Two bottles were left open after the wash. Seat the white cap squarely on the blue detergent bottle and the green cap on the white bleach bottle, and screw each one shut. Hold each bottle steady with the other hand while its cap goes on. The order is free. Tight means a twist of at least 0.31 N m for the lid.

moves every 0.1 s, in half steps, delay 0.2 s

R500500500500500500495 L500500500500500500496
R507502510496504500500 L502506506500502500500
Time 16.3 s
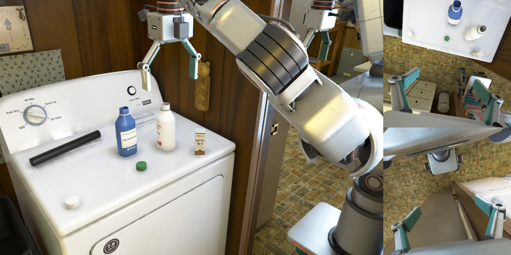C528 R607571506500600500425500434144e665530562 L489569440500600500575500567144e534535377

R517508525487512499485 L508514514500506500487
R534514549477522497500 L514528529500512500500
R549522570467532494488 L522540541500518500490
R561530583457538492500 L526548550500524500500
R573538589451544488484 L530554555500526500490
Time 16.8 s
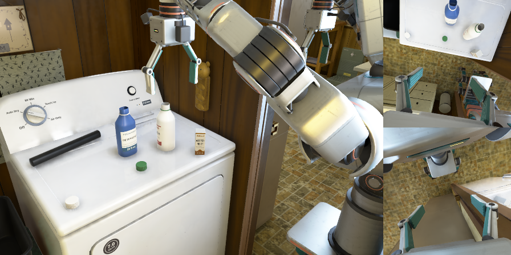C528 R612573513501599488418494443117e671537573 L491573444500600500579500562121e532537377

R583548587449546487500 L531558558500528500500
R588556580449546487477 L532560560500530500490
R591564566449542491500 L534560559502530499500
R588572549450538495470 L533560558502528499490
R577578528451532501500e668628517 L533562558502528499500e472522525
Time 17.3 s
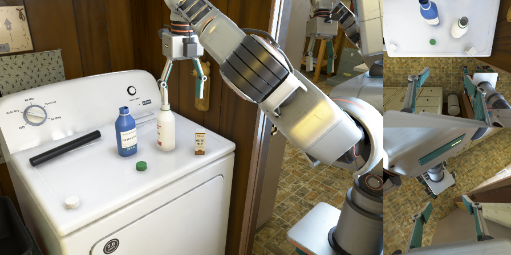C528 R630584531497588452404485478081e698566595 L497586457500600499590501543101e527541381

R559584505449526509478e661616495 L532562560502528499490e471520530
R528584479449522513500 L532562560502528499500e474518535
R497580458449520513500 L531560558502530499490e477514538
R466576441447520509500 L531562558502530499500
R442574431446524501500 L530562559502528499492
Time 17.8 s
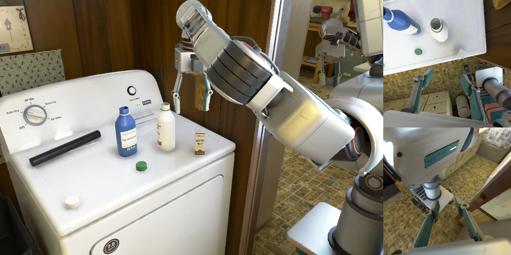C528 R640602531480562424403476506046e730592595 L505599470500600499597500523070e521545388

R430570432447526492500 L531560558502528499500
R425564436449526487500 L530554555500526500496
R432556447456524484500e470560502 L526546545502522499500
R444548456465520484500e472548501 L519538535502518499500
R461532471476514489500 L512524523502512499500
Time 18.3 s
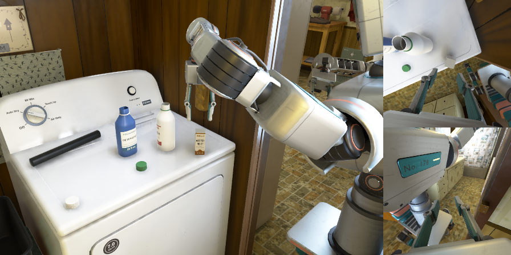C528 R627617517467531411406488531046e729608595 L511612482500600499600500503058e518546399

hold
L502504506
R497502499
hold
hold
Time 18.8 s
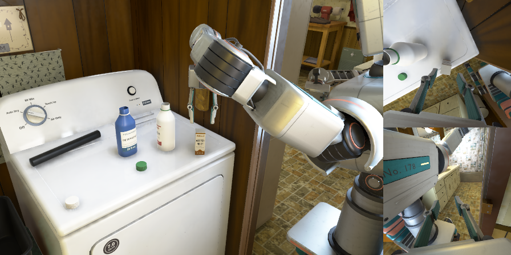C528 R622621513463523410407496537046e727612595 L513615485500600500600500497058e517546401

hold
L500510500
L498520501500500500497
L497536499
L496546500500498500496e485524500
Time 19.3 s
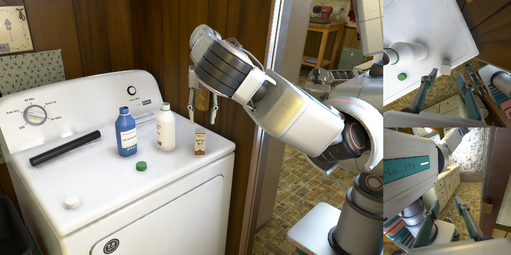C528 R622621513463523410407496537046e727612595 L513616485500600500600500497057e517547401

L496552500e483528496
L496552500
L497546499
L498536501
hold
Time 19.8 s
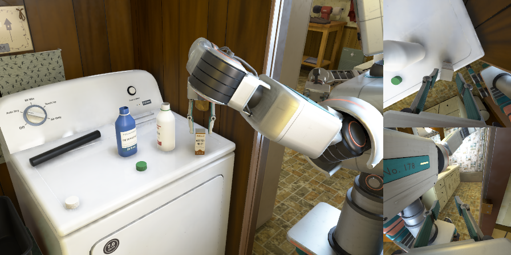C528 R622621513463523410407496537046e727612595 L512627485500600500600500498053e514552402

L500508500
L500502500
hold
hold
L500500500500500500479
hold
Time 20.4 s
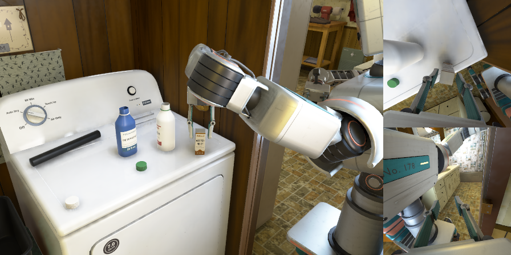C528 R622621513463523410407496537046e727612595 L512629485500600500600500498053e513553402

hold
hold
hold
hold
L497496499501502502500
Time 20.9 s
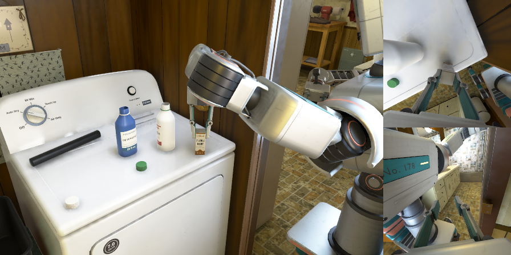C528 R622621513463523410407496537046e727612595 L512629485500600500600500498034e513553402

L494492496501504502500
L487490490500510500500
L482490484500516500500
L475494478500520500500
L472498475500522500500
L475502476500522500500
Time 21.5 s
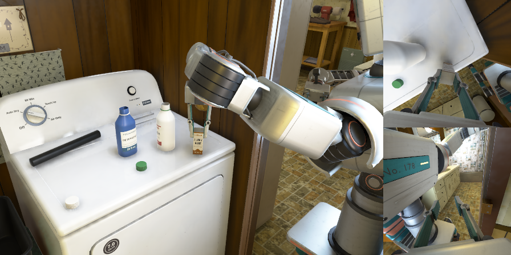C528 R622621513463523410407496537046e727612595 L509628483500600500599500490034e514553399

L478506479500520500500
L485510485498514501500
L490510491500510500520
L494506496
L497504499500502500500
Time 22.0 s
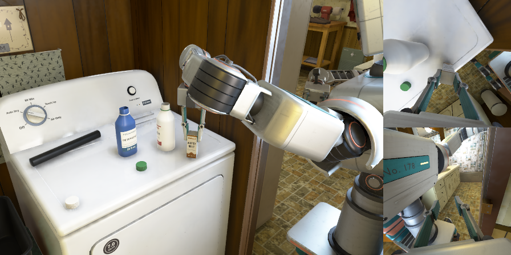C528 R622621513463523410407496537046e727612595 L504629479500600500597500476034e514554395

hold
hold
L500500500
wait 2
R487514490494506496500 L500494500
R473530477488512492500 L500486500
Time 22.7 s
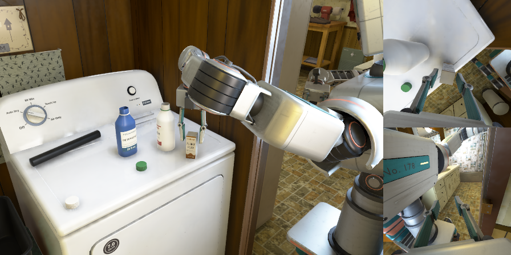C528 R622621513463523410407496537046e727612595 L504630479500600500597500476054e514555395

R456550458481518486500 L500478500e504494498
R442564444475524482500 L500470500e504494498
R432576431472530481500 L498464501
R423582422473534483500 L498458501
R422584418477536486500 L497456503
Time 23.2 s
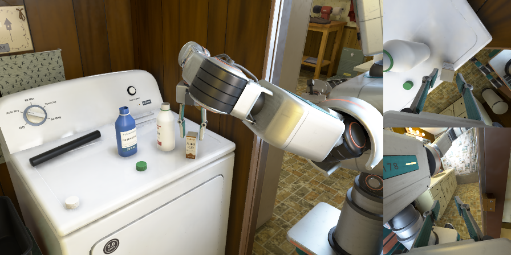C528 R611632504453515413413511549046e720622594 L504625479500600500597500476054e514553395

R420582419482538488500 L495456504
R424574424489538489500 L492456506
R426566427494538492500e352476509 L491456504
R426560427501538493500e327470498 L489456505
R422562429508538492500 L490454507
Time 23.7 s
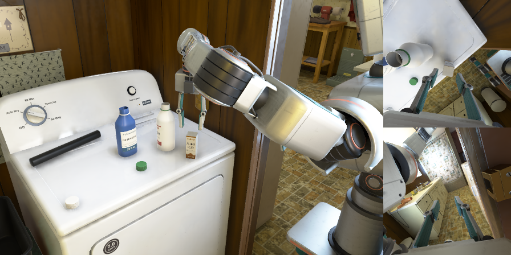C528 R594648486432508427431526567046e698631593 L503615480500600500597500476054e517549396

R416550429512538493500 L488454507
R412534431515540494500 L488452507
R405514440516540496500 L488452507
R402498455514542498500 L486454508e509484516
R396480475515542500500 L483460512
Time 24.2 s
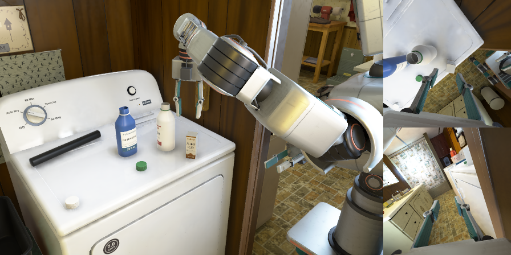C528 R576657471415514449453524585046e662634581 L500604481500600500597500476054e519544399

R394466491515542500503 L478466514
R393454509516542502500 L475472517
R394446521514544503508 L469478520
R394440537514544503500e437502423 L464486524
R394436547514544503512 L461490525500498500503
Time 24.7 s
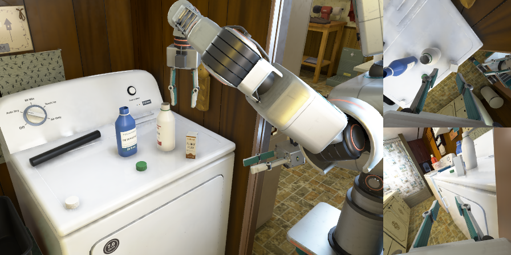C528 R553650469404517479482513597054e643640563 L495597484500600500597500476054e521541404

R398430557513542505500 L459490526
R404428560513542505500 L460492528
R431446547509530505500e459476459 L470494521
R462470527505518502500e469464483
Re477456503
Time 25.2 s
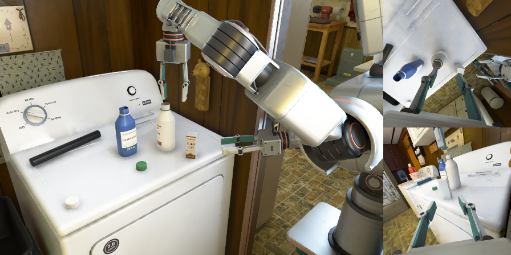C528 R532636480402515510511504599066e631638549 L487595490501600500597499477057e521540413

R491488510503506501515e480456504 L496498502
R470470526503514503500e476464489 L484498509
R449452543506524504529e470464476 L473498518
R444444552507528506500e466450476 L471496519
R456448545507524506505e468440481 L477494516
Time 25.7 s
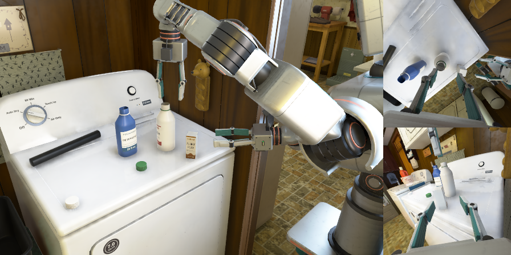C528 R526631485403512520521502598095e626629547 L484595492500600500597500477057e521540416

R471462534504516505500e478452490 L483494512e495508519
R483476522502510504500e489472494 L488498507e492510512
R492488512e497490497 Le493510505
hold
R500498500
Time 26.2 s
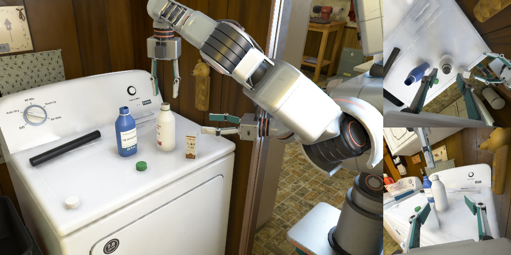C528 R519623492406509532532500595100e621620545 L480594494500600500597500477057e520541421

hold
hold
L500508500
L500516500
L500528500
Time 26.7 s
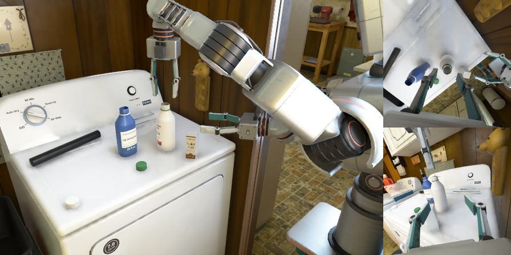C528 R519623492406508532533500595100e621620545 L480594494500600500597500477057e520541420

L500536500
L500540500
L500540500
L501536502
L501530502
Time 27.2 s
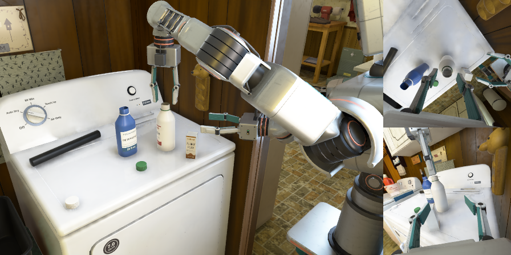C528 R519623492406508532532500595100e621620545 L480601494500600500597500477057e518544419

hold
hold
hold
L500500500500500500466
hold
hold
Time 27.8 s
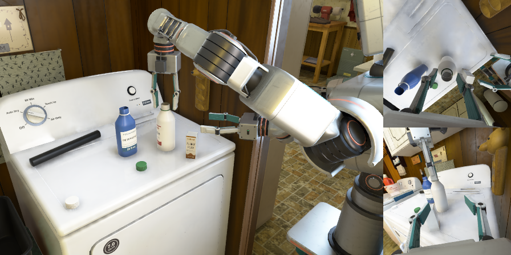C528 R519623492406508532533500595100e621620545 L481605494500600500597500477057e517546418

hold
hold
hold
L500500500498500501491
hold
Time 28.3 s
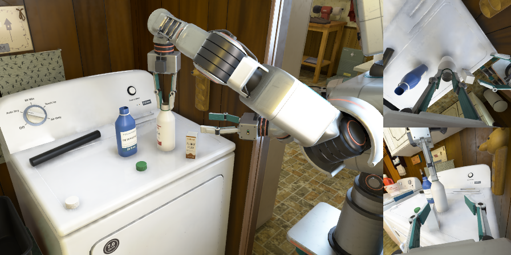C528 R519623492406508532533500595100e621620545 L481605494500600500597500477029e517546418

hold
hold
L502494499
L507486501
L523476508503500501500
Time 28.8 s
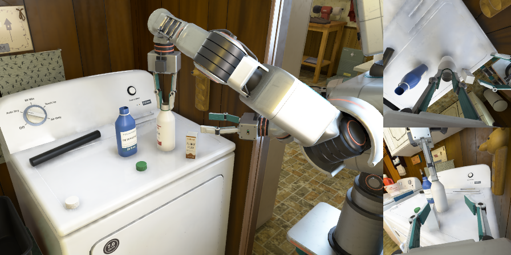C528 R519623492406508532533500595100e621620545 L481605494500600500597500477029e517545419

L540468513
L562468519e509486496
R500500500 L580476520
L593486515499500498500
L600494505
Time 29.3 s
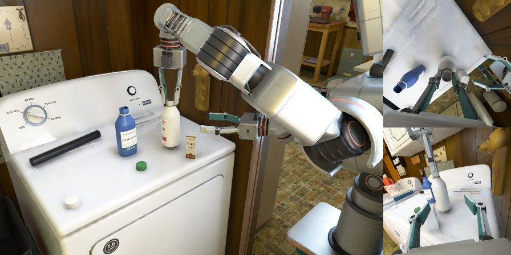C528 R519623492406508532533500595100e621621545 L488600497499600501597501477029e519543418

L601502492
L595510483
L583514475e497504467
L571516474
L555518476
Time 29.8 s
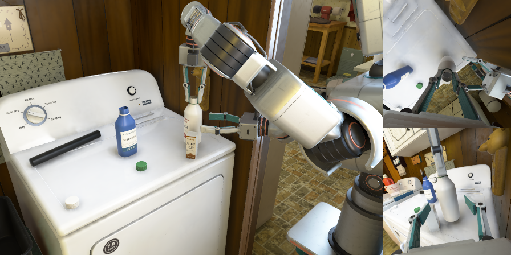C528 R519623492406508532532500595100e621621545 L509601496499600501597501477029e520541411

L540518483
L524518490
L514514496
hold
L502502499
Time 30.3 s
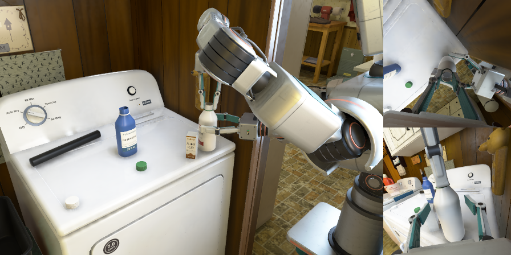C528 R519623492406508532533500595100e621620545 L519605492500600500597500477029e519542407

hold
R500500500500500500460 L502502499500500500527
R500500500500500500460
R500500500500500500460
R500500500500500500470 L500502500
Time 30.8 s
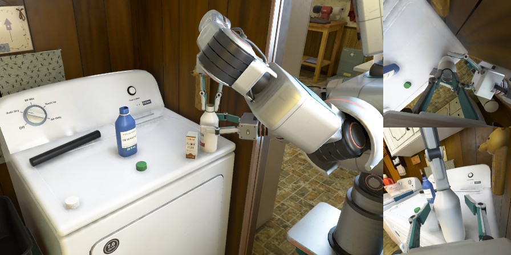C528 R519623492406508532533500595097e621620545 L520605492500600501597500477029e519542407

hold
hold
R500500500500500500492
hold
hold
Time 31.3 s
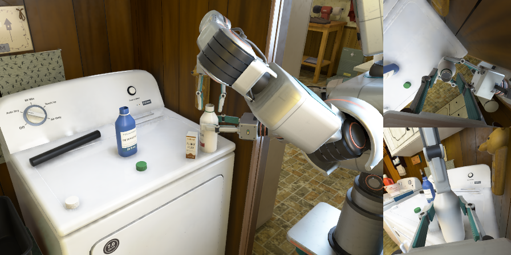C528 R519623492406508532533500595065e621620545 L520606492500600500597500477057e519542407

hold
hold
L497486497
L491472495
L477462488500498500500
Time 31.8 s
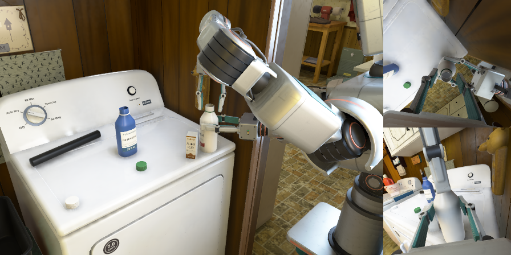C528 R519623492406508532533500595065e621620545 L520606492500600500597500477057e519542407

L460462478
L437470464500496500500e502502473
L417478453500496500500e497510467
L400494445500494500500e493516464
L394506441498494501503e491520465
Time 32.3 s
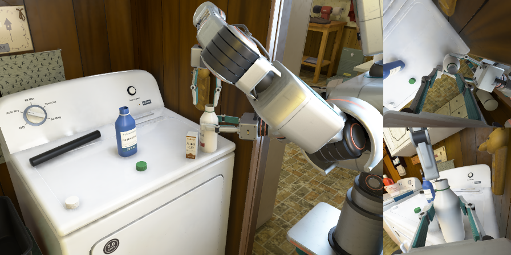C528 R519623492406508532533500595065e621620545 L512598488500600501598500478057e520541403

L394524441498494501500
L397540442498494501500
L402558444498494501500
L407572446499494503500
L411580449499494503500
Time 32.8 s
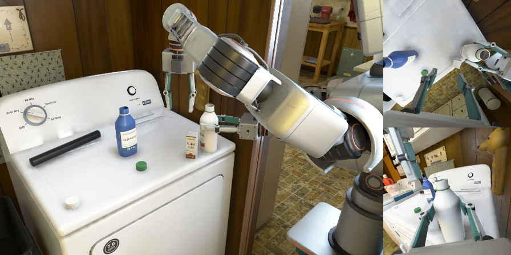C528 R519623492406508532532500595065e621620545 L489602475501600500598499483060e518547396

L413582450499494503500e478550479
L417578453500494500500
L423572457501494502500
L437560464
L453546472
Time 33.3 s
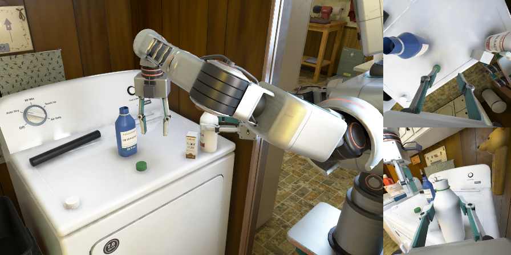C528 R519623492406508532532500595065e621620545 L470619464501600500599499487060e513557392

L471528484499498503500
hold
hold
L500500500500500500500
hold
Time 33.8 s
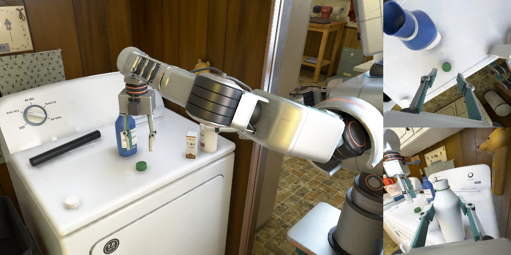C528 R519623492406508532533500595065e621620545 L462627459500600500599500489060e512560391

hold
L500516500
L500532500
L500552500
L501562502
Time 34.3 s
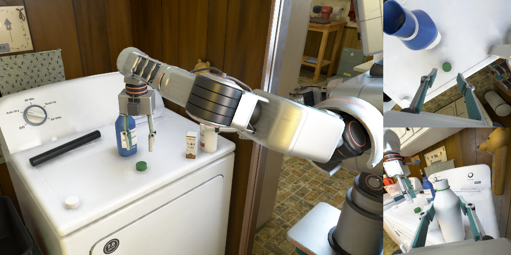C528 R519623492406508532533500595065e621620545 L462628459500600500599500489060e512561391

L501566502e491532493
L501562502e490532496
L500550500
L500534500
L500518500
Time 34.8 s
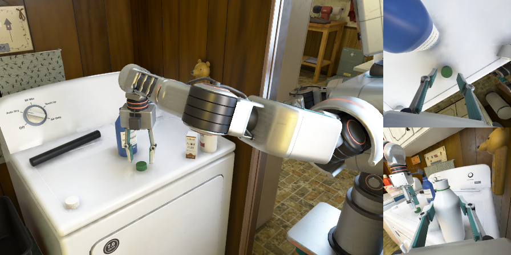C528 R519623492406508532533500595065e621620545 L462641460500600500599500489060e510567391

hold
hold
hold
L500500500500500500465
hold
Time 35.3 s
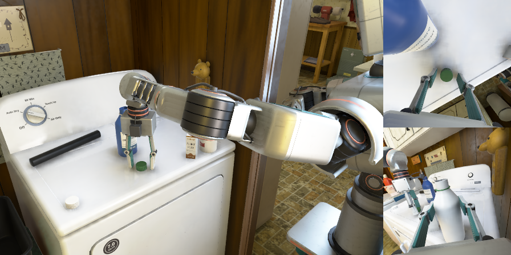C528 R519623492406508532533500595065e621620545 L462645460500600500599500489060e509568390

hold
hold
hold
hold
L498498501
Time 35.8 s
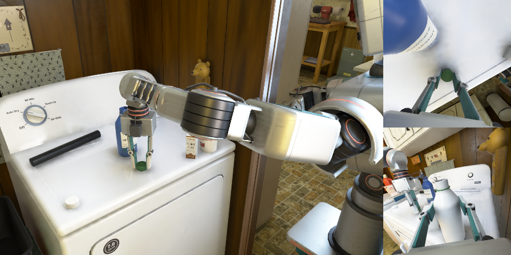C528 R519623492406508532533500595065e621620545 L462645460500600500599500489034e509568390

L500486500
L503472501
L511452506
L523436512500498500500
L537420521
L551410528499496498500
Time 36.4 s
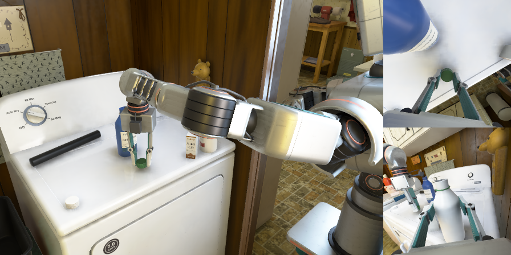C528 R519623492406508532533500595065e621620545 L463639460500600500599500489034e510565390

L560404533499494498500e517454510
L566404537499494498500e517454514
L570404537499494498500e519454514
L573406538499494498500e520452517
L576410541500494500500e522452521
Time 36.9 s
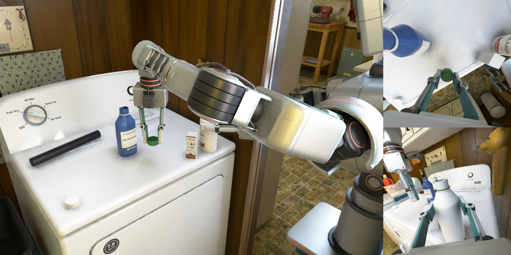C528 R519623492406508532533500595065e621620545 L475619467500600500600500493034e514555392

L580418544500494500500e522452526
L586426548500494500500e523454527
L593434550499494498500e521458530
L596448552
L600462555499494498500
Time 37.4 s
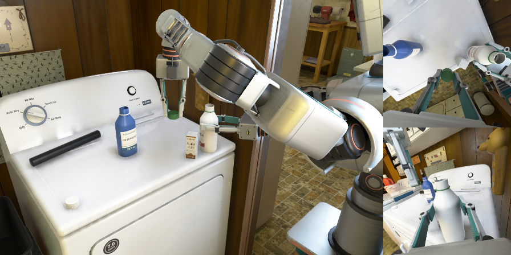C528 R519623492406508532533500595065e621620545 L492601476499600500600501497034e519544397

L595478555
L592492552502494499500
L575506544e500496530
L556516535
L534520523501498497500
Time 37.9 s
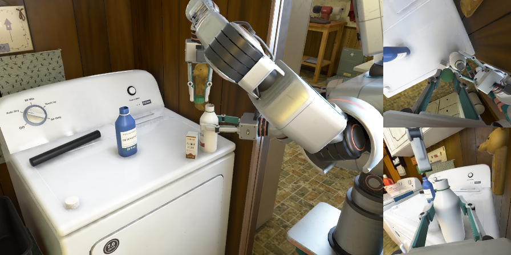C528 R519623492406508532533500595065e621621545 L513594488499600499600501502034e522538406

L517518510
hold
hold
L501502502
hold
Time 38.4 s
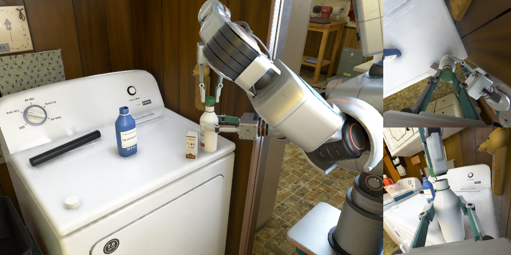C528 R519623492406508532533500595065e621621545 L519598492500600500600500503034e521539408

L500500500
L500500500
L500504500
L501512502
L501516502
L500518500
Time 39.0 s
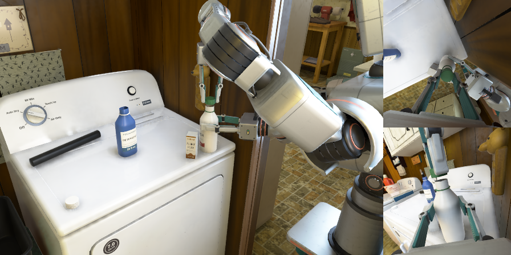C528 R519623492406508532533500595065e621621545 L519598492500600500600500503034e521540408

L500516500
L500514500
L500512500
L499510498
L499508498
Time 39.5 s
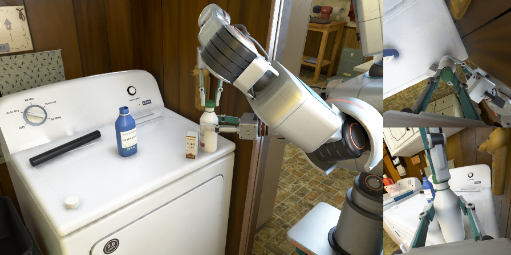C528 R519623492406508532533500595065e621621545 L519602492500600500600500503034e520541408

L498506501
L499506503
L499506503
L501506502
R500500500502500499500 L503508501
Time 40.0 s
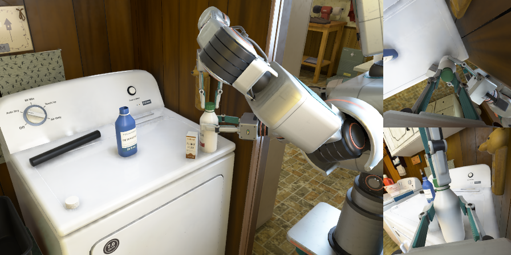C528 R519623492406509532533500595065e621621545 L519603492501600500600499503034e520541408

L502506499
hold
hold
L500504500
hold
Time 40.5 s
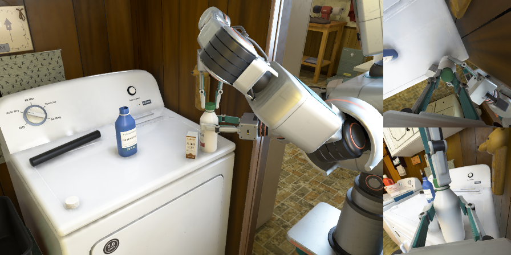C528 R519623492406508532533500595065e621621545 L520603492500600500600500503034e520541408

hold
L500504500500520500500
L500504500500554500500
L500504500500584500500
L500506500500600500500
L500506500500606500500
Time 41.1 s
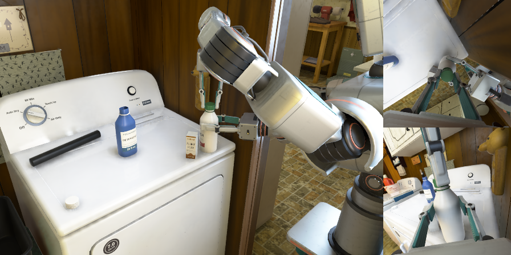C528 R519623492406508532533500595065e621621545 L520603492500600500597500477034e520541408

L500504500500606500500
L500504500500606500500
L500504500500608500500
L500506500500608500500
L502504499500608500500
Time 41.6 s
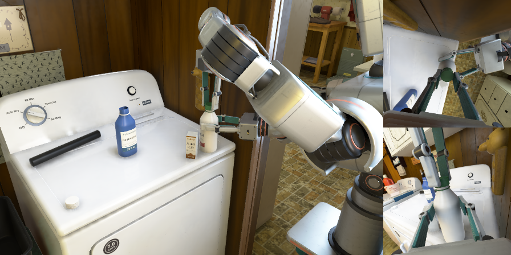C528 R519623492406508532533500595065e621621545 L520603492500600500552500415034e521540408

L502506499500606500500
L502504499500608500500
L502506499500608500500
L500504500500608500500
L500504500500606500500
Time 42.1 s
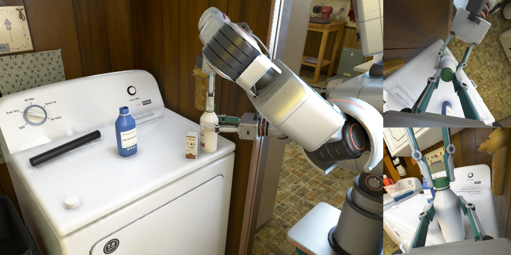C528 R519623492406508532533500595065e621621545 L520603492500600500474500403034e522539408

L500504500500606500500
L502504499500608500500
L502504499500608500500
L500506500500608500500
L500506500500606500500
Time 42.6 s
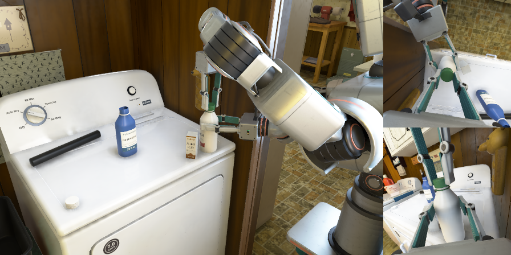C528 R519623492406508532533500595065e621621545 L520604492500600500412500452034e522539408

L499504498500608500500
L499504498500608500500
L500506500500608500500
R500500500 L500504500500606500500
L500504500500606500500
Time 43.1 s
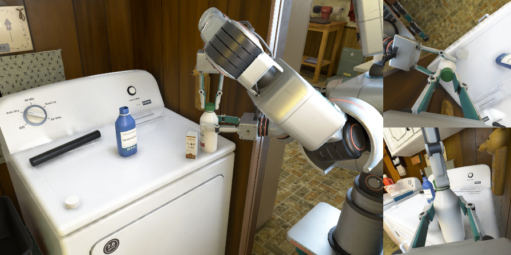C528 R519623492406508532533500595065e621621545 L520604492500600500405500530034e522538407

L500504500500608500500
L500504500500608500500
L500504500500606500500
L500504500500596500500
L500504500500582500500
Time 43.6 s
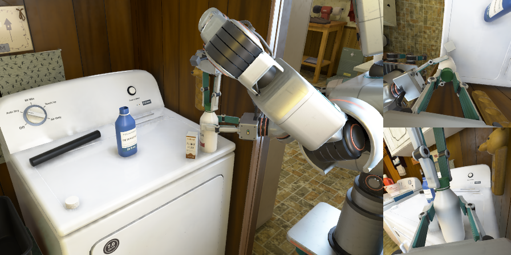C528 R519623492406508532533500595065e621621545 L520604492500600500455500589034e523538407

L500504500500562500500
L500506500500544500500
L500504500500528500500
L500504500500518500500
hold
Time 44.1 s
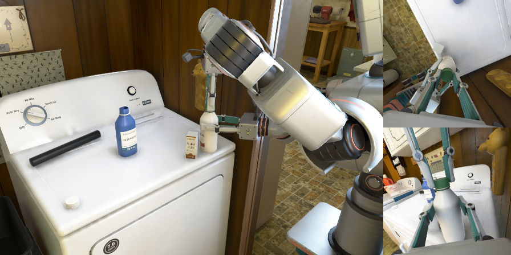C528 R519623492406508533533500594065e621621545 L520604492500600500498500600034e523538407

L500506500500508500500
hold
hold
R499500498500496500535
hold
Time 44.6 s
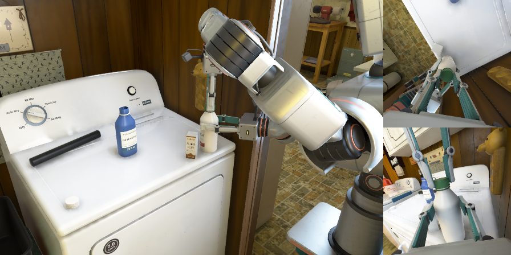C528 R519623492407508534535500594065e621622543 L520604492500600500500500600034e523538407

hold
hold
L497504499
L494498501
L488492503
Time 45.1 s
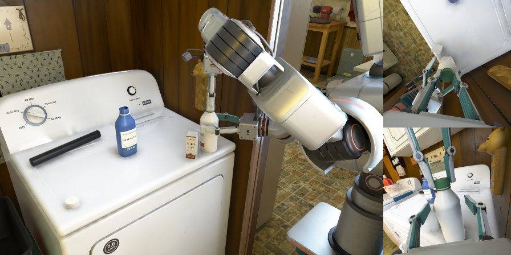C528 R519623492406508533533500594100e621621544 L520604492500600500503500600034e523538408

L476484510
L464476518
L447474523
L429478526e493506535
R498502501 L414484522e484518535
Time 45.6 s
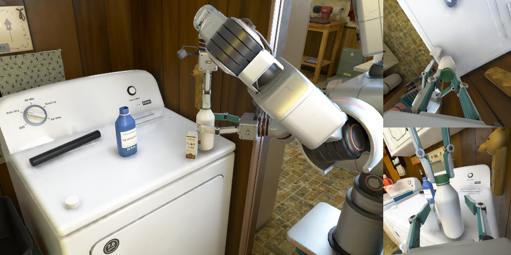C528 R519622492406508533533500594100e621621544 L514601494501600500503500600034e523537411

L405490512e482522529
L401498492e486518517
L401504472e486516504
L409510460e487516490
L423512457499500503500e489514485
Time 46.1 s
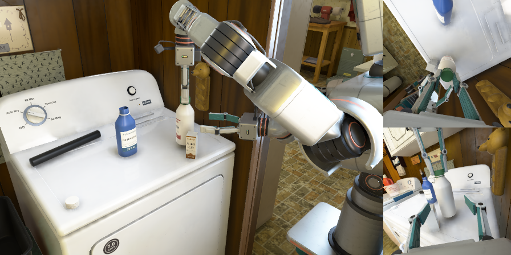C528 R519623492406508533533500594100e621621544 L493599495501600500503500600034e520541416

L443518463
L462520473
L480518484
L492518492500500500523
hold
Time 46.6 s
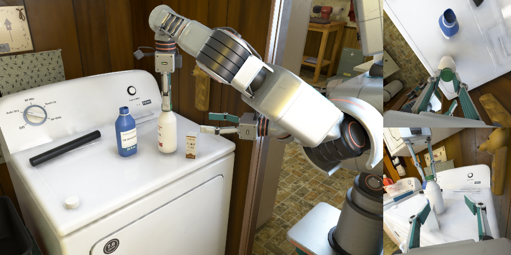C528 R519623492406508533533500594100e621621544 L481603488500600500503500600034e518544412

hold
hold
hold
L500500500
hold
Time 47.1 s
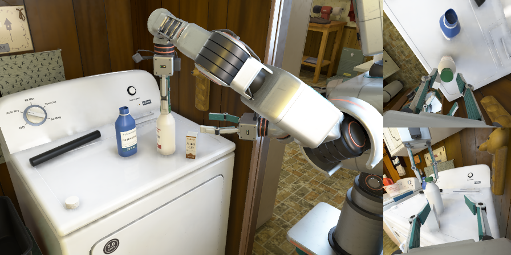C528 R519623492406508533533500594100e621621544 L481605488500600500503500600057e517544412

hold
L497486499500498500500
L496470500500494500500
L488458498503480501500
L479458496503462501500
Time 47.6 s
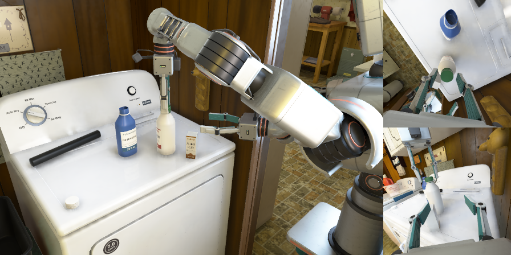C528 R519623492406508533533500594100e621621544 L481602488500600500502500600057e518544412

L464466492505438502500
L452474490509418501500e497506497
L443482488511400500500e492514492
L435490486513390499500e487518495
L431496486514384498500
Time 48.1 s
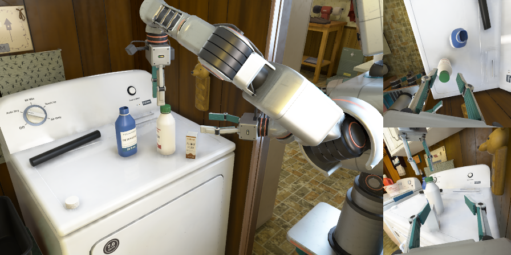C528 R519623492406508533533500594100e621621544 L473595486498600504455495589057e519543413

L434498487516384496500
L433498485517382493500
L431498486516384491500
L434496487518390490500e488520503
L441494488516400491500e489520505
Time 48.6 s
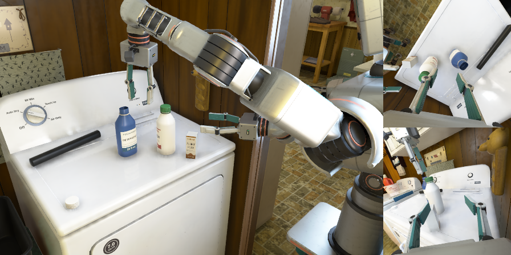C528 R519623492406508533533500594100e621620544 L458595483495599513402493521057e516546413

L452496490514416492500
L462498492510436493500
L479500496507462497500
L490500498504482498500
hold
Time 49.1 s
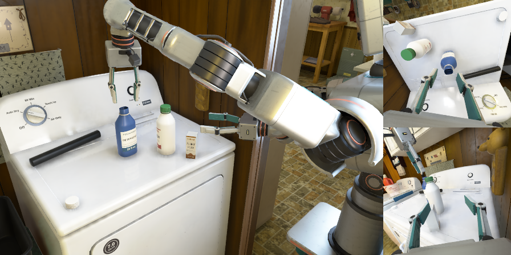C528 R519623492406508533533500594100e621620544 L448594481492598518407499462057e514549415

hold
hold
L499506503500494500500
L500514504500488500500
L499526507500478500500
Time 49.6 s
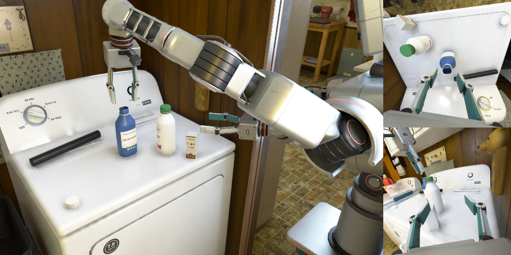C528 R519623492406508533533500594100e621620544 L447594481492598519409500459057e514550414

L497536508497472499500
L497540508497468499500
L497540508499468498500
L497534508500474500500
L498528505500478500500
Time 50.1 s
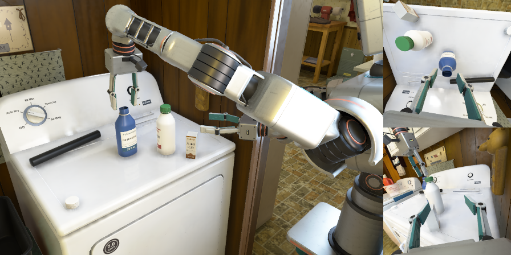C528 R519623492406508533533500594100e621620544 L447601483489598516419500442057e513551414

hold
hold
hold
hold
hold
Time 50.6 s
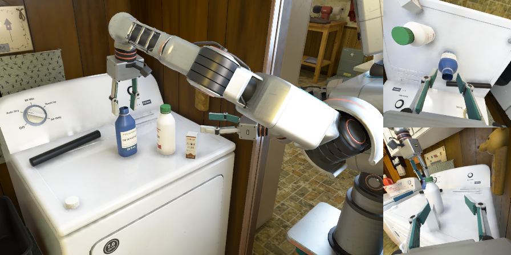C528 R519623492406508533533500594100e621620544 L447605484487598514425500434057e513552414

L500500500500500500466
hold
hold
hold
hold
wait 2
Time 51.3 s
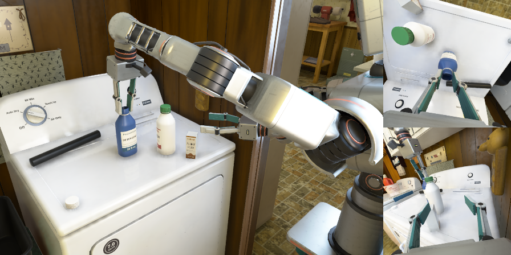C528 R519623492406508533533500594100e621620544 L447605484487598514425500434030e513552414

hold
L502494504500502500490
L506486508500504500500
L516476523498512501500
L529470538498520501500
L547470558497532499500e508488540
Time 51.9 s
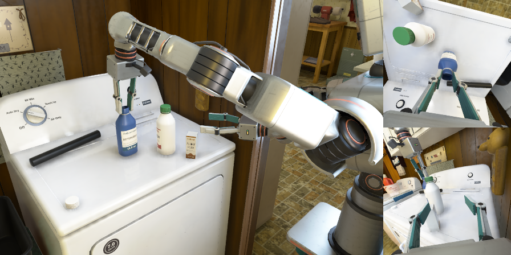C528 R519623492406508533533500594100e621620544 L447603485488598514423500436030e513551415

L560476574497540499500
L573482584497548499500
L584486584499552498500
L595490575499554498500
L601494564499554498500e509490511
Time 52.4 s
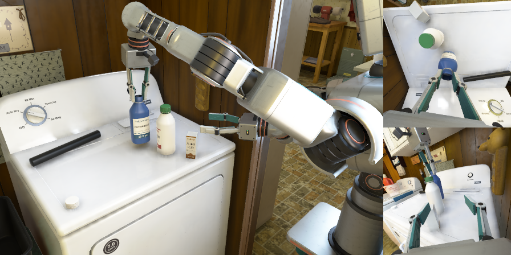C528 R519623492406508533533500594100e621620544 L461598500493599515407499462030e516548424

L607496546500554500500
L611498527502554499500
L612498498502554499500
L611500475503552497500
L606504453503550497500
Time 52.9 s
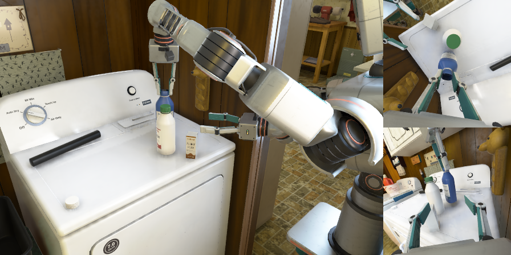C528 R519623492406508533533500594100e621620544 L484598510499599517400499503030e517545421

L601506442503544497500e494510414
L595508438501536497500e495514417
L592510439501526497500e496516430
L583514449499516498500
L574516460499508498500
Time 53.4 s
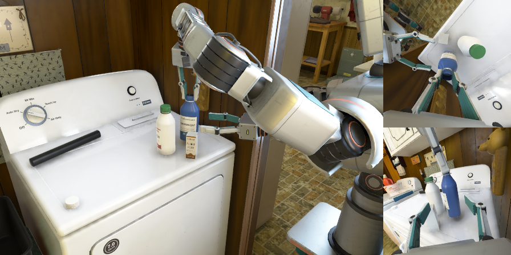C528 R519623492406508533533500594100e621620544 L506600498506598518406499534030e517547404

L559518470
L545518479
L529518486
R501500502500500500460 L517516493499500498527
R501500502500500500460 L507510497
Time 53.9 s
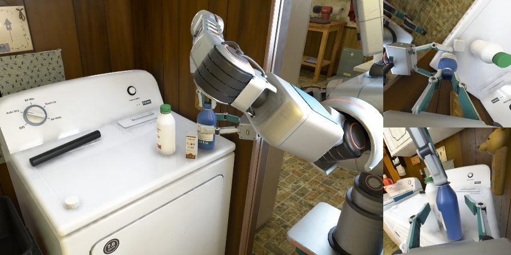C528 R519623492406508533533500594100e621621544 L519604492507598518407500537030e517549396

R500500500500500500460
R500500500500500500460
R500500500500500500482
L500502500
hold
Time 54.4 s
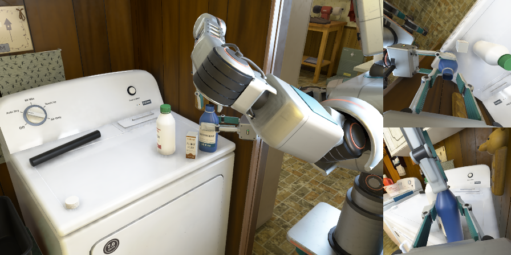C528 R519622492406508533533500594053e621621544 L520605491507598518407500537057e516549396

hold
R500500500502500499490 L499486498500498500500
L493472494500494500500
L481460486499484498500
L467460473497472497500e507494486
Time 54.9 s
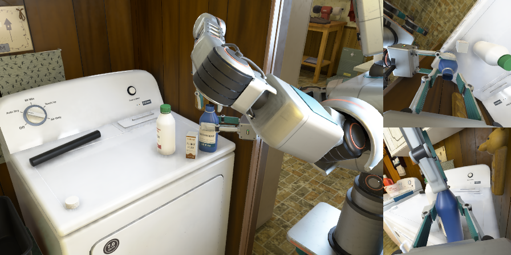C528 R519622492406508533533500594053e621621544 L519603491507598518407500536057e517548395

L445466458493456494500e506502473
L427474442492440492500e506506467
L412484431492428492500e505510461
L403492426491420493500e505512461
L400502423491418493500e502516464
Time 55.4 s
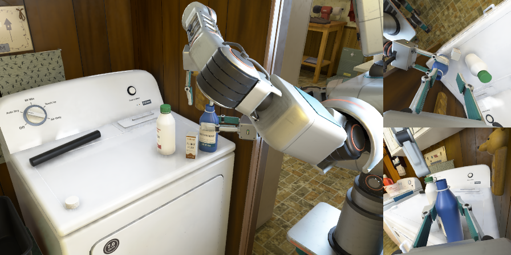C528 R519622492406508533533500594053e621621545 L507596481506599516400505501057e518549389

L397508422491416493500
L397518422491416493500
L397522422491414495503
L400528423491414495500
L401530425492414497500e493526483
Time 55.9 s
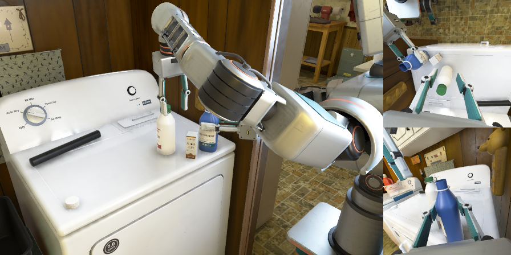C528 R519622492406508533533500594053e621620545 L485598465503599513419510442057e519553382

L401534425494414496500
L398534424494414496500
L398534424495416498500
L400534423495416498500
L401538425496416500500
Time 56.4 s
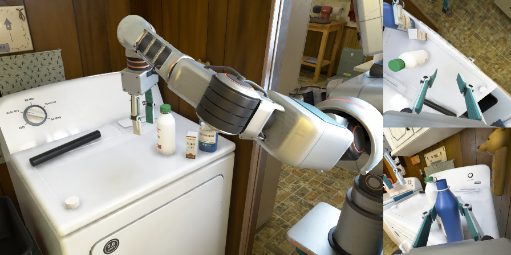C528 R519622492406508533533500594053e621620545 L463605448500600509472509404060e517558380

L401540425496414500500e484524513
L404544428496414502500
L406550427496414502500
L407552429497416503500
L408554428497416503500
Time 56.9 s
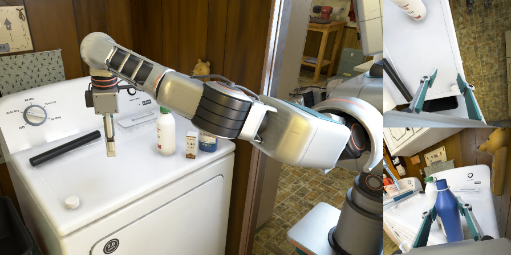C528 R519622492406508533533500594053e621620545 L442614432496600505536506407060e514563383

L413552433499420503500
L420548439500428504500
L433540450500440504500
L448530464500454504500
L467518479499472503500
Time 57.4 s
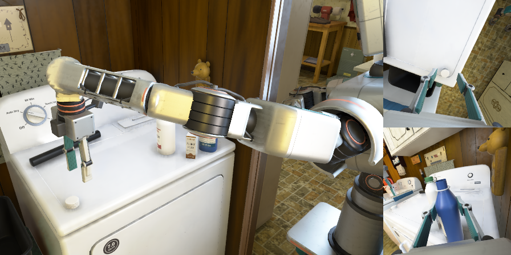C528 R519622492406508533533500594053e621620545 L423625417494600502581506442060e508568393

hold
hold
hold
hold
hold
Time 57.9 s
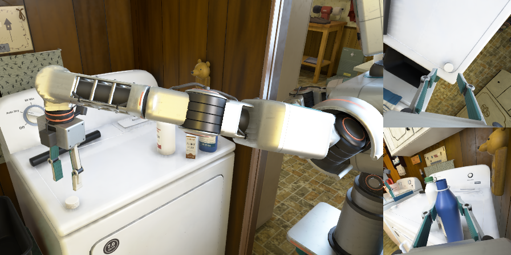C528 R519622492406508533533500594053e621620545 L419627415492600500588507453060e507571398

L500516500499500498500
L500532500500500496500
L500552500499500494500
L500562500501500491500
L501564502501500491500
L500562500499500494500
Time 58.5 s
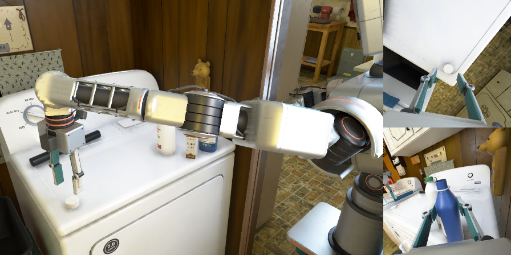C528 R519622492406508533533500594053e621620545 L419633415495600500588504453060e505575401

L500548500500500496500
L500532500
L498516501
L498508501
hold
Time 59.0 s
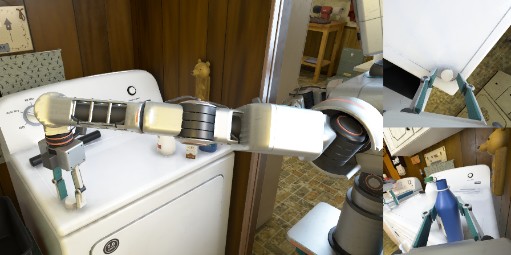C528 R519622492406508533533500594053e621620545 L420644415499600500588501453060e504581405

hold
hold
L500500500500500500465
hold
hold
hold
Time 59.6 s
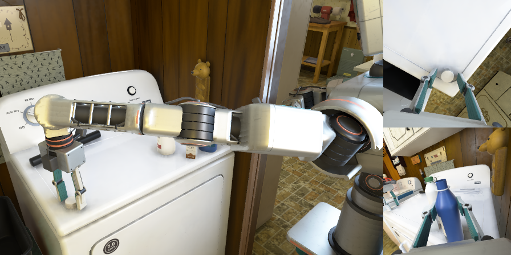C528 R519622492406508533533500594053e621620545 L419645415499600500588501453056e504581405

hold
hold
L503498501
L507488501
L513474505
L528456514500498500500e513462449
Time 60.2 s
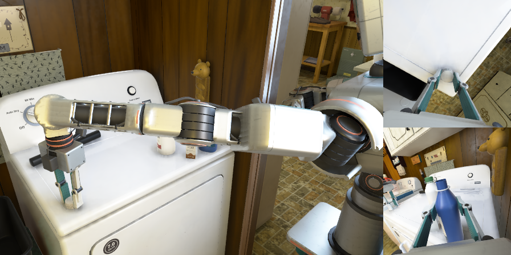C528 R519622492406508533533500594053e621620545 L420644415499600500588501453034e504580404

L542442523499496498500e520456439
L557432537499492498500
L571426548499490498500
L580424560499488498500
L586424563501486497500
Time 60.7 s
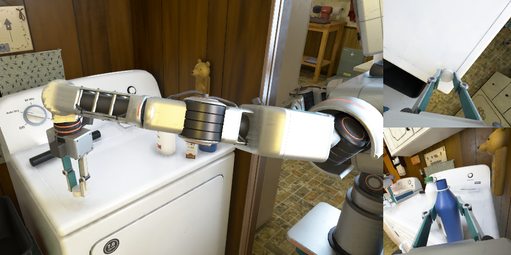C528 R519622492406508533533500594053e621621544 L427634420499600500590501455034e508570391

L587426565501486497500e523468466
L587426565501486497500e520470476
L588424565501486497500e518468486
L589426566501486497500e517468493
L590432568499484498500
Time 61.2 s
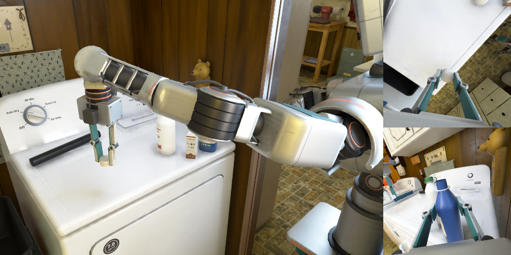C528 R519622492406508533533500594053e621621544 L446617433499600500594501465034e514563383

L592438572499484498500
L594446573499486498500
L598456576501486497500
L600464577501486497500e504476520
L601468579501486497500e501482523
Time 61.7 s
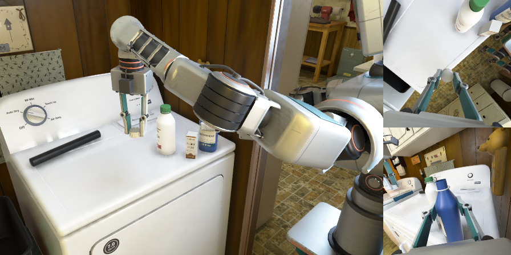C528 R519622492406508533533500594053e621621544 L466603449499600499597501476034e517555384

L604470580501486497500
L604472580501486497500
L602476581501486497500
L602480581501486497500
L603484582501486497500e499480553
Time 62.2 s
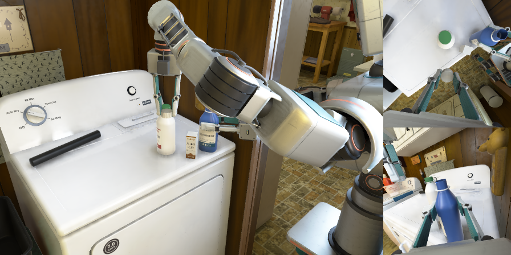C528 R519622492406508533533500594053e621621544 L488596466499600499599501487034e518550391

L603492582501486497500e498484555
L597500580502486499500e496490556
L589508575502486499500
L572514563501490497500
L555518548503492497500
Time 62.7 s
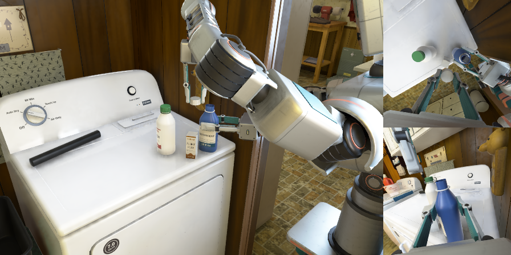C528 R519622492406508533533500594053e621621544 L510594484499600499600501497034e518545403

L534520529
L518518516
L508512508
L502506504500500500500
hold
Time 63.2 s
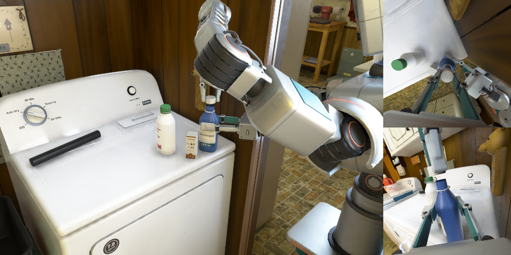C528 R519622492406508533533500594053e621621544 L520597492500600500600500502034e517545409

hold
L498504501
L496508502
L496510500
L496510500
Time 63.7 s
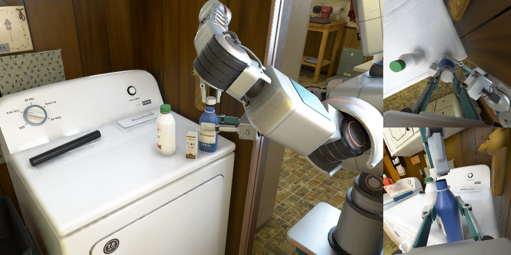C528 R519622492406508533533500594053e621620544 L520598492500600500600500502034e517546409

hold
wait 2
L500502500
L500506500
L501510502
L501512502
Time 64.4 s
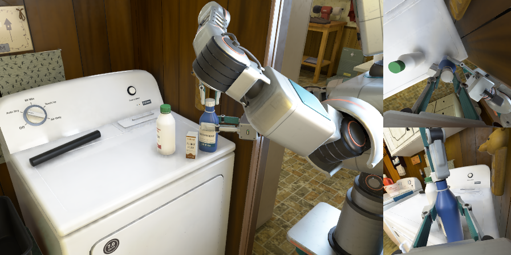C528 R519622492406508533533500594053e621620544 L519600492500600500600500502034e516546409

L500510500
L499510498
L499508498
L497508499
L498506501
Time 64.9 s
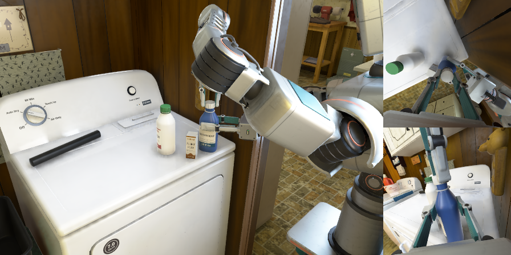C528 R519622492406508533533500594053e621620544 L519602492500600500600500502034e516547408

L499506503
L499506503
L501506502
L501506502
L502506499
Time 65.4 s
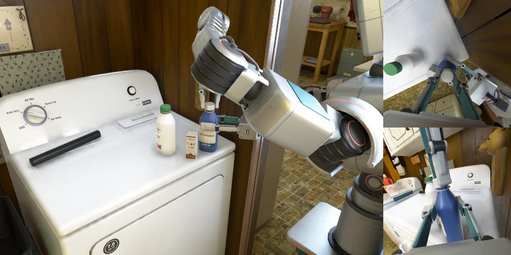C528 R519622492406509533533500594053e621620545 L519603492500600500600500502034e515548409

hold
hold
L497506499
hold
hold
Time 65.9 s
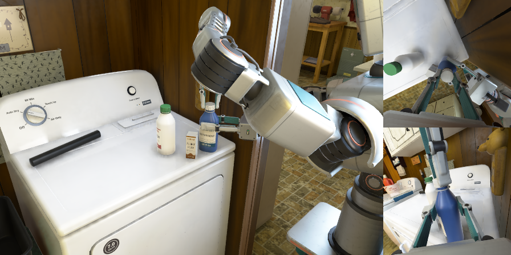C528 R519622492406508533533500594053e621621545 L520603492500600500600500502034e516548409

hold
hold
L500506500500518500500
L500506500500552500500
L500506500500584500500
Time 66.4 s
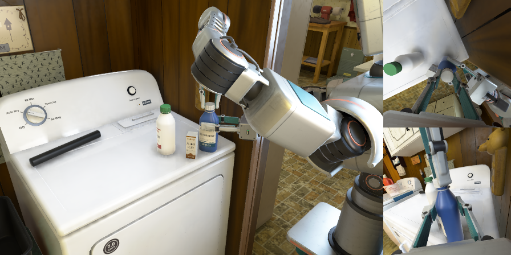C528 R519622492406508533533500594053e621621545 L519603492500600500600500502034e516548408

L500506500500600500500
L500506500500606500500
L500504500500608500500
L500504500500608500500
L500504500498608501500
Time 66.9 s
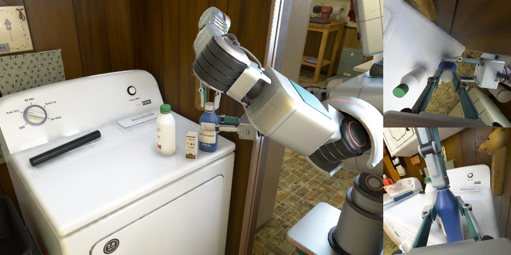C528 R519622492406508533533500594053e621621545 L520603492500600500581500441034e517546408

L500506500498606501500
L499506498498606501500
L499506498498606501500
L499506498498608501500
L499506498498608501500
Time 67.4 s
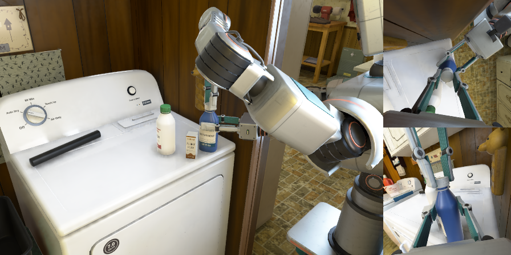C528 R519622492406508533533500594053e621621545 L520603492500600501514501401034e518544407

L499504498498608501500
L499506498498608501500
L499506498498608501500
L499506498498606501500
L499506498498606501500
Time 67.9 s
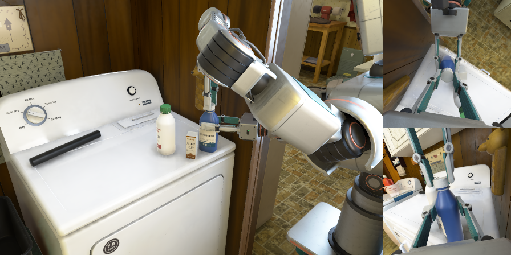C528 R519622492406508533533500594053e621621544 L520604492501600501438501422034e519542407

L497506499498606501500
L497506499499608503500
L497506499499608503500
L497506499499608503500
L497506499499606503500
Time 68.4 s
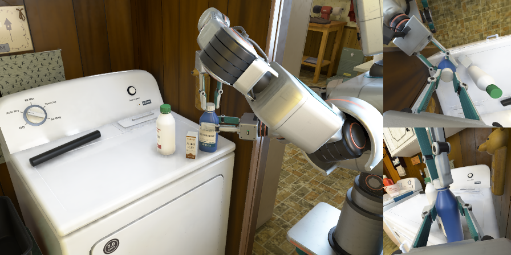C528 R519622492406508533533500594053e621621544 L520604492501600501400501490034e520541407

L497504499499606503500
L498504501499608503500
L498506501499608503500
L498506501499608503500
L498506501501606502500
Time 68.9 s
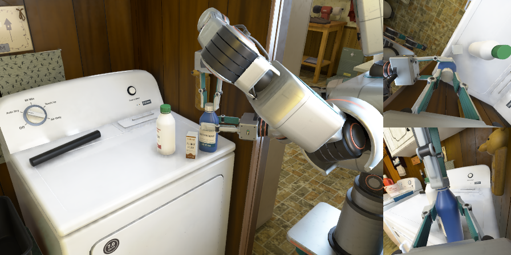C528 R519622492406508533533500594053e621621545 L519604492501600500424501565034e521540407

L498506501501596502500
L498504501501580502500
L498504501501562502500
L498504501501544502500
L498506501501530502500
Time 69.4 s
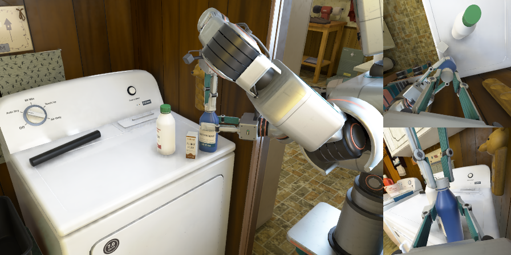C528 R519622492406508533533500594053e621621544 L519604492501600500485500599034e521539408

L498506501501518502500
hold
L497506499500508500500
hold
hold
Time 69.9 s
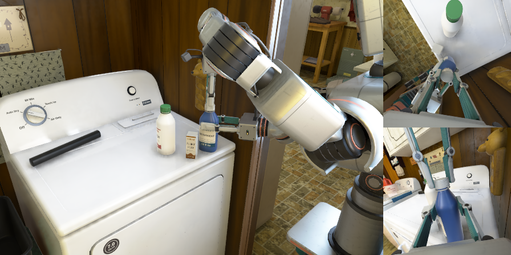C528 R519622492407508535535499594053e621621543 L519604492500600500501500600034e521539407

hold
R501500497500494500540
R501500497500494500540
R499500498500494500540
R500502500500496500540
R499502503500498500524
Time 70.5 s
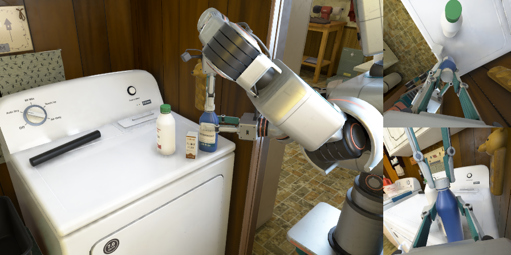C528 R519622492406508534534500594076e621621544 L519604492501600500503500600034e521539408

hold
L497504499
L494498501
L486490504
L472482512
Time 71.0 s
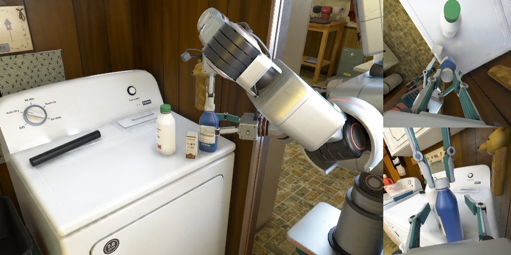C528 R519623492406508533533500594100e621621545 L519604492501600500503500600034e521539408

L457474521
L437474531501496502500
L420478543501490502500e498502551
L407486553503480503500e486520560
L400492560506468504500e484528564
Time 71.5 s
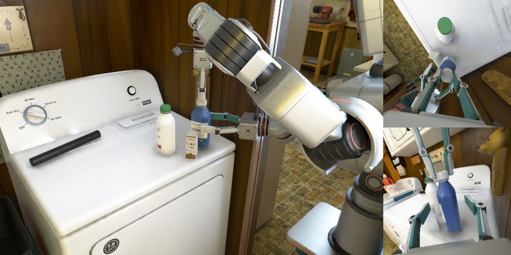C528 R519622492406508533533499594100e621620545 L508599497501600500501500600034e522538414

L394498558508456503500e485530563
L389498550510448504500e481538558
L385498527510444502500e483538542
L383500502510440502500e483532531
L386500472506438499500e487526514
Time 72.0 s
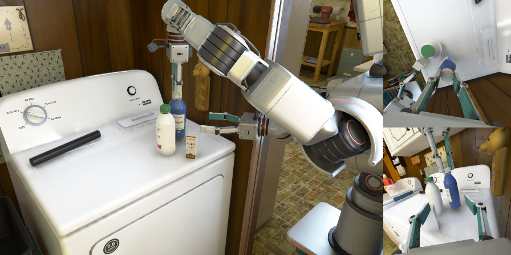C528 R519623492406508533533500594100e621621544 L485599508499600505470495595034e518545428

L391500449502438499500
L398502428499440498500
L403504415495440498500
L419506411492444497500
L432508418492450497500
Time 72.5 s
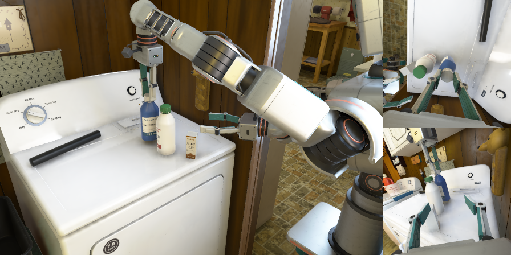C528 R519623492406508533533500594100e621621545 L461599497498600506430495571034e516550430

L450514434492462497500
L464518450495472498500
L479520472496484500500
L490518487497492499523
L498512496
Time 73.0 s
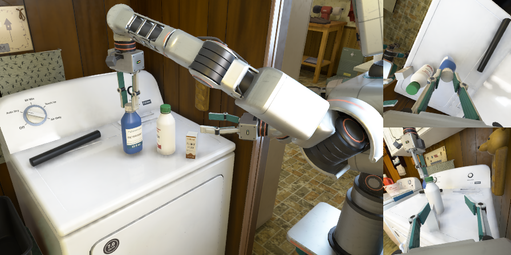C528 R519623492406508533533499594100e621621545 L450603483500600501413499549034e514553430

hold
hold
hold
hold
hold
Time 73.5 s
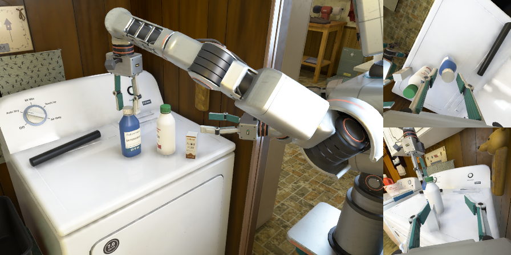C528 R519623492406508533533500594100e621621545 L450604483500600500412500548058e514554430

hold
L504486498
L508472494
L519450488e510478483
L531436480
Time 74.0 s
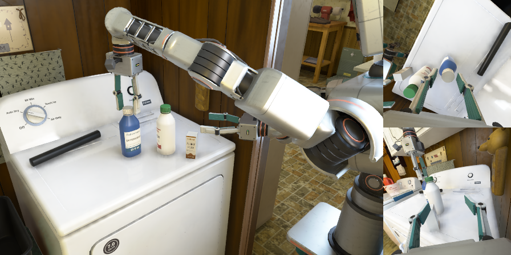C528 R519623492406508533533500594100e621621545 L450602483500600500412500548058e514553429

L543430473
L548430469
L546440470
L537452474
L523472484
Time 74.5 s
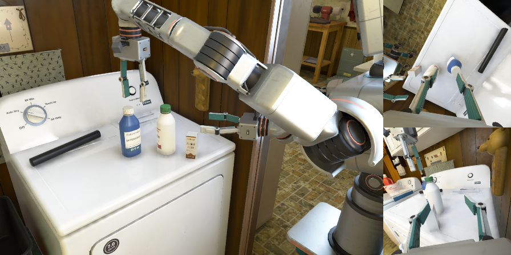C528 R519623492406508533533500594100e621620545 L459588477499600500413499548058e518544420

hold
hold
L500500500500500500500
hold
hold
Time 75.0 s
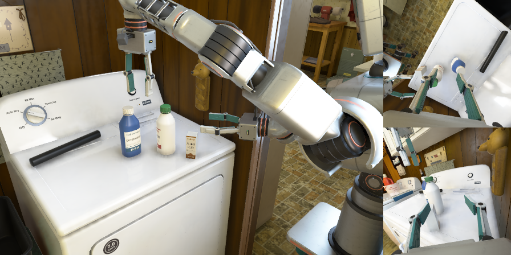C528 R519623492406508533533500594100e621621545 L462585475500600500412500548058e519542418

hold
L500500500
hold
hold
hold
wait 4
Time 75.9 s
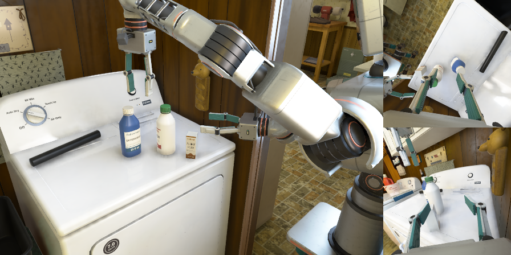C528 R519623492406508533533500594100e621621545 L462584475500600500412500548058e519542417

hold
hold
hold
hold
hold
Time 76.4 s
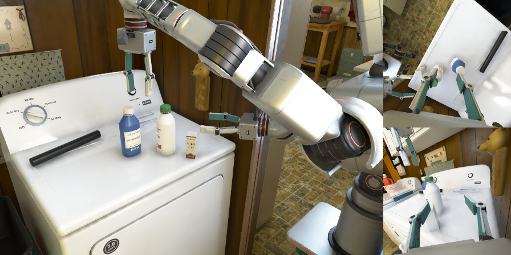C528 R519623492406508533533500594100e621621545 L462584475500600500412500548058e519542417

done
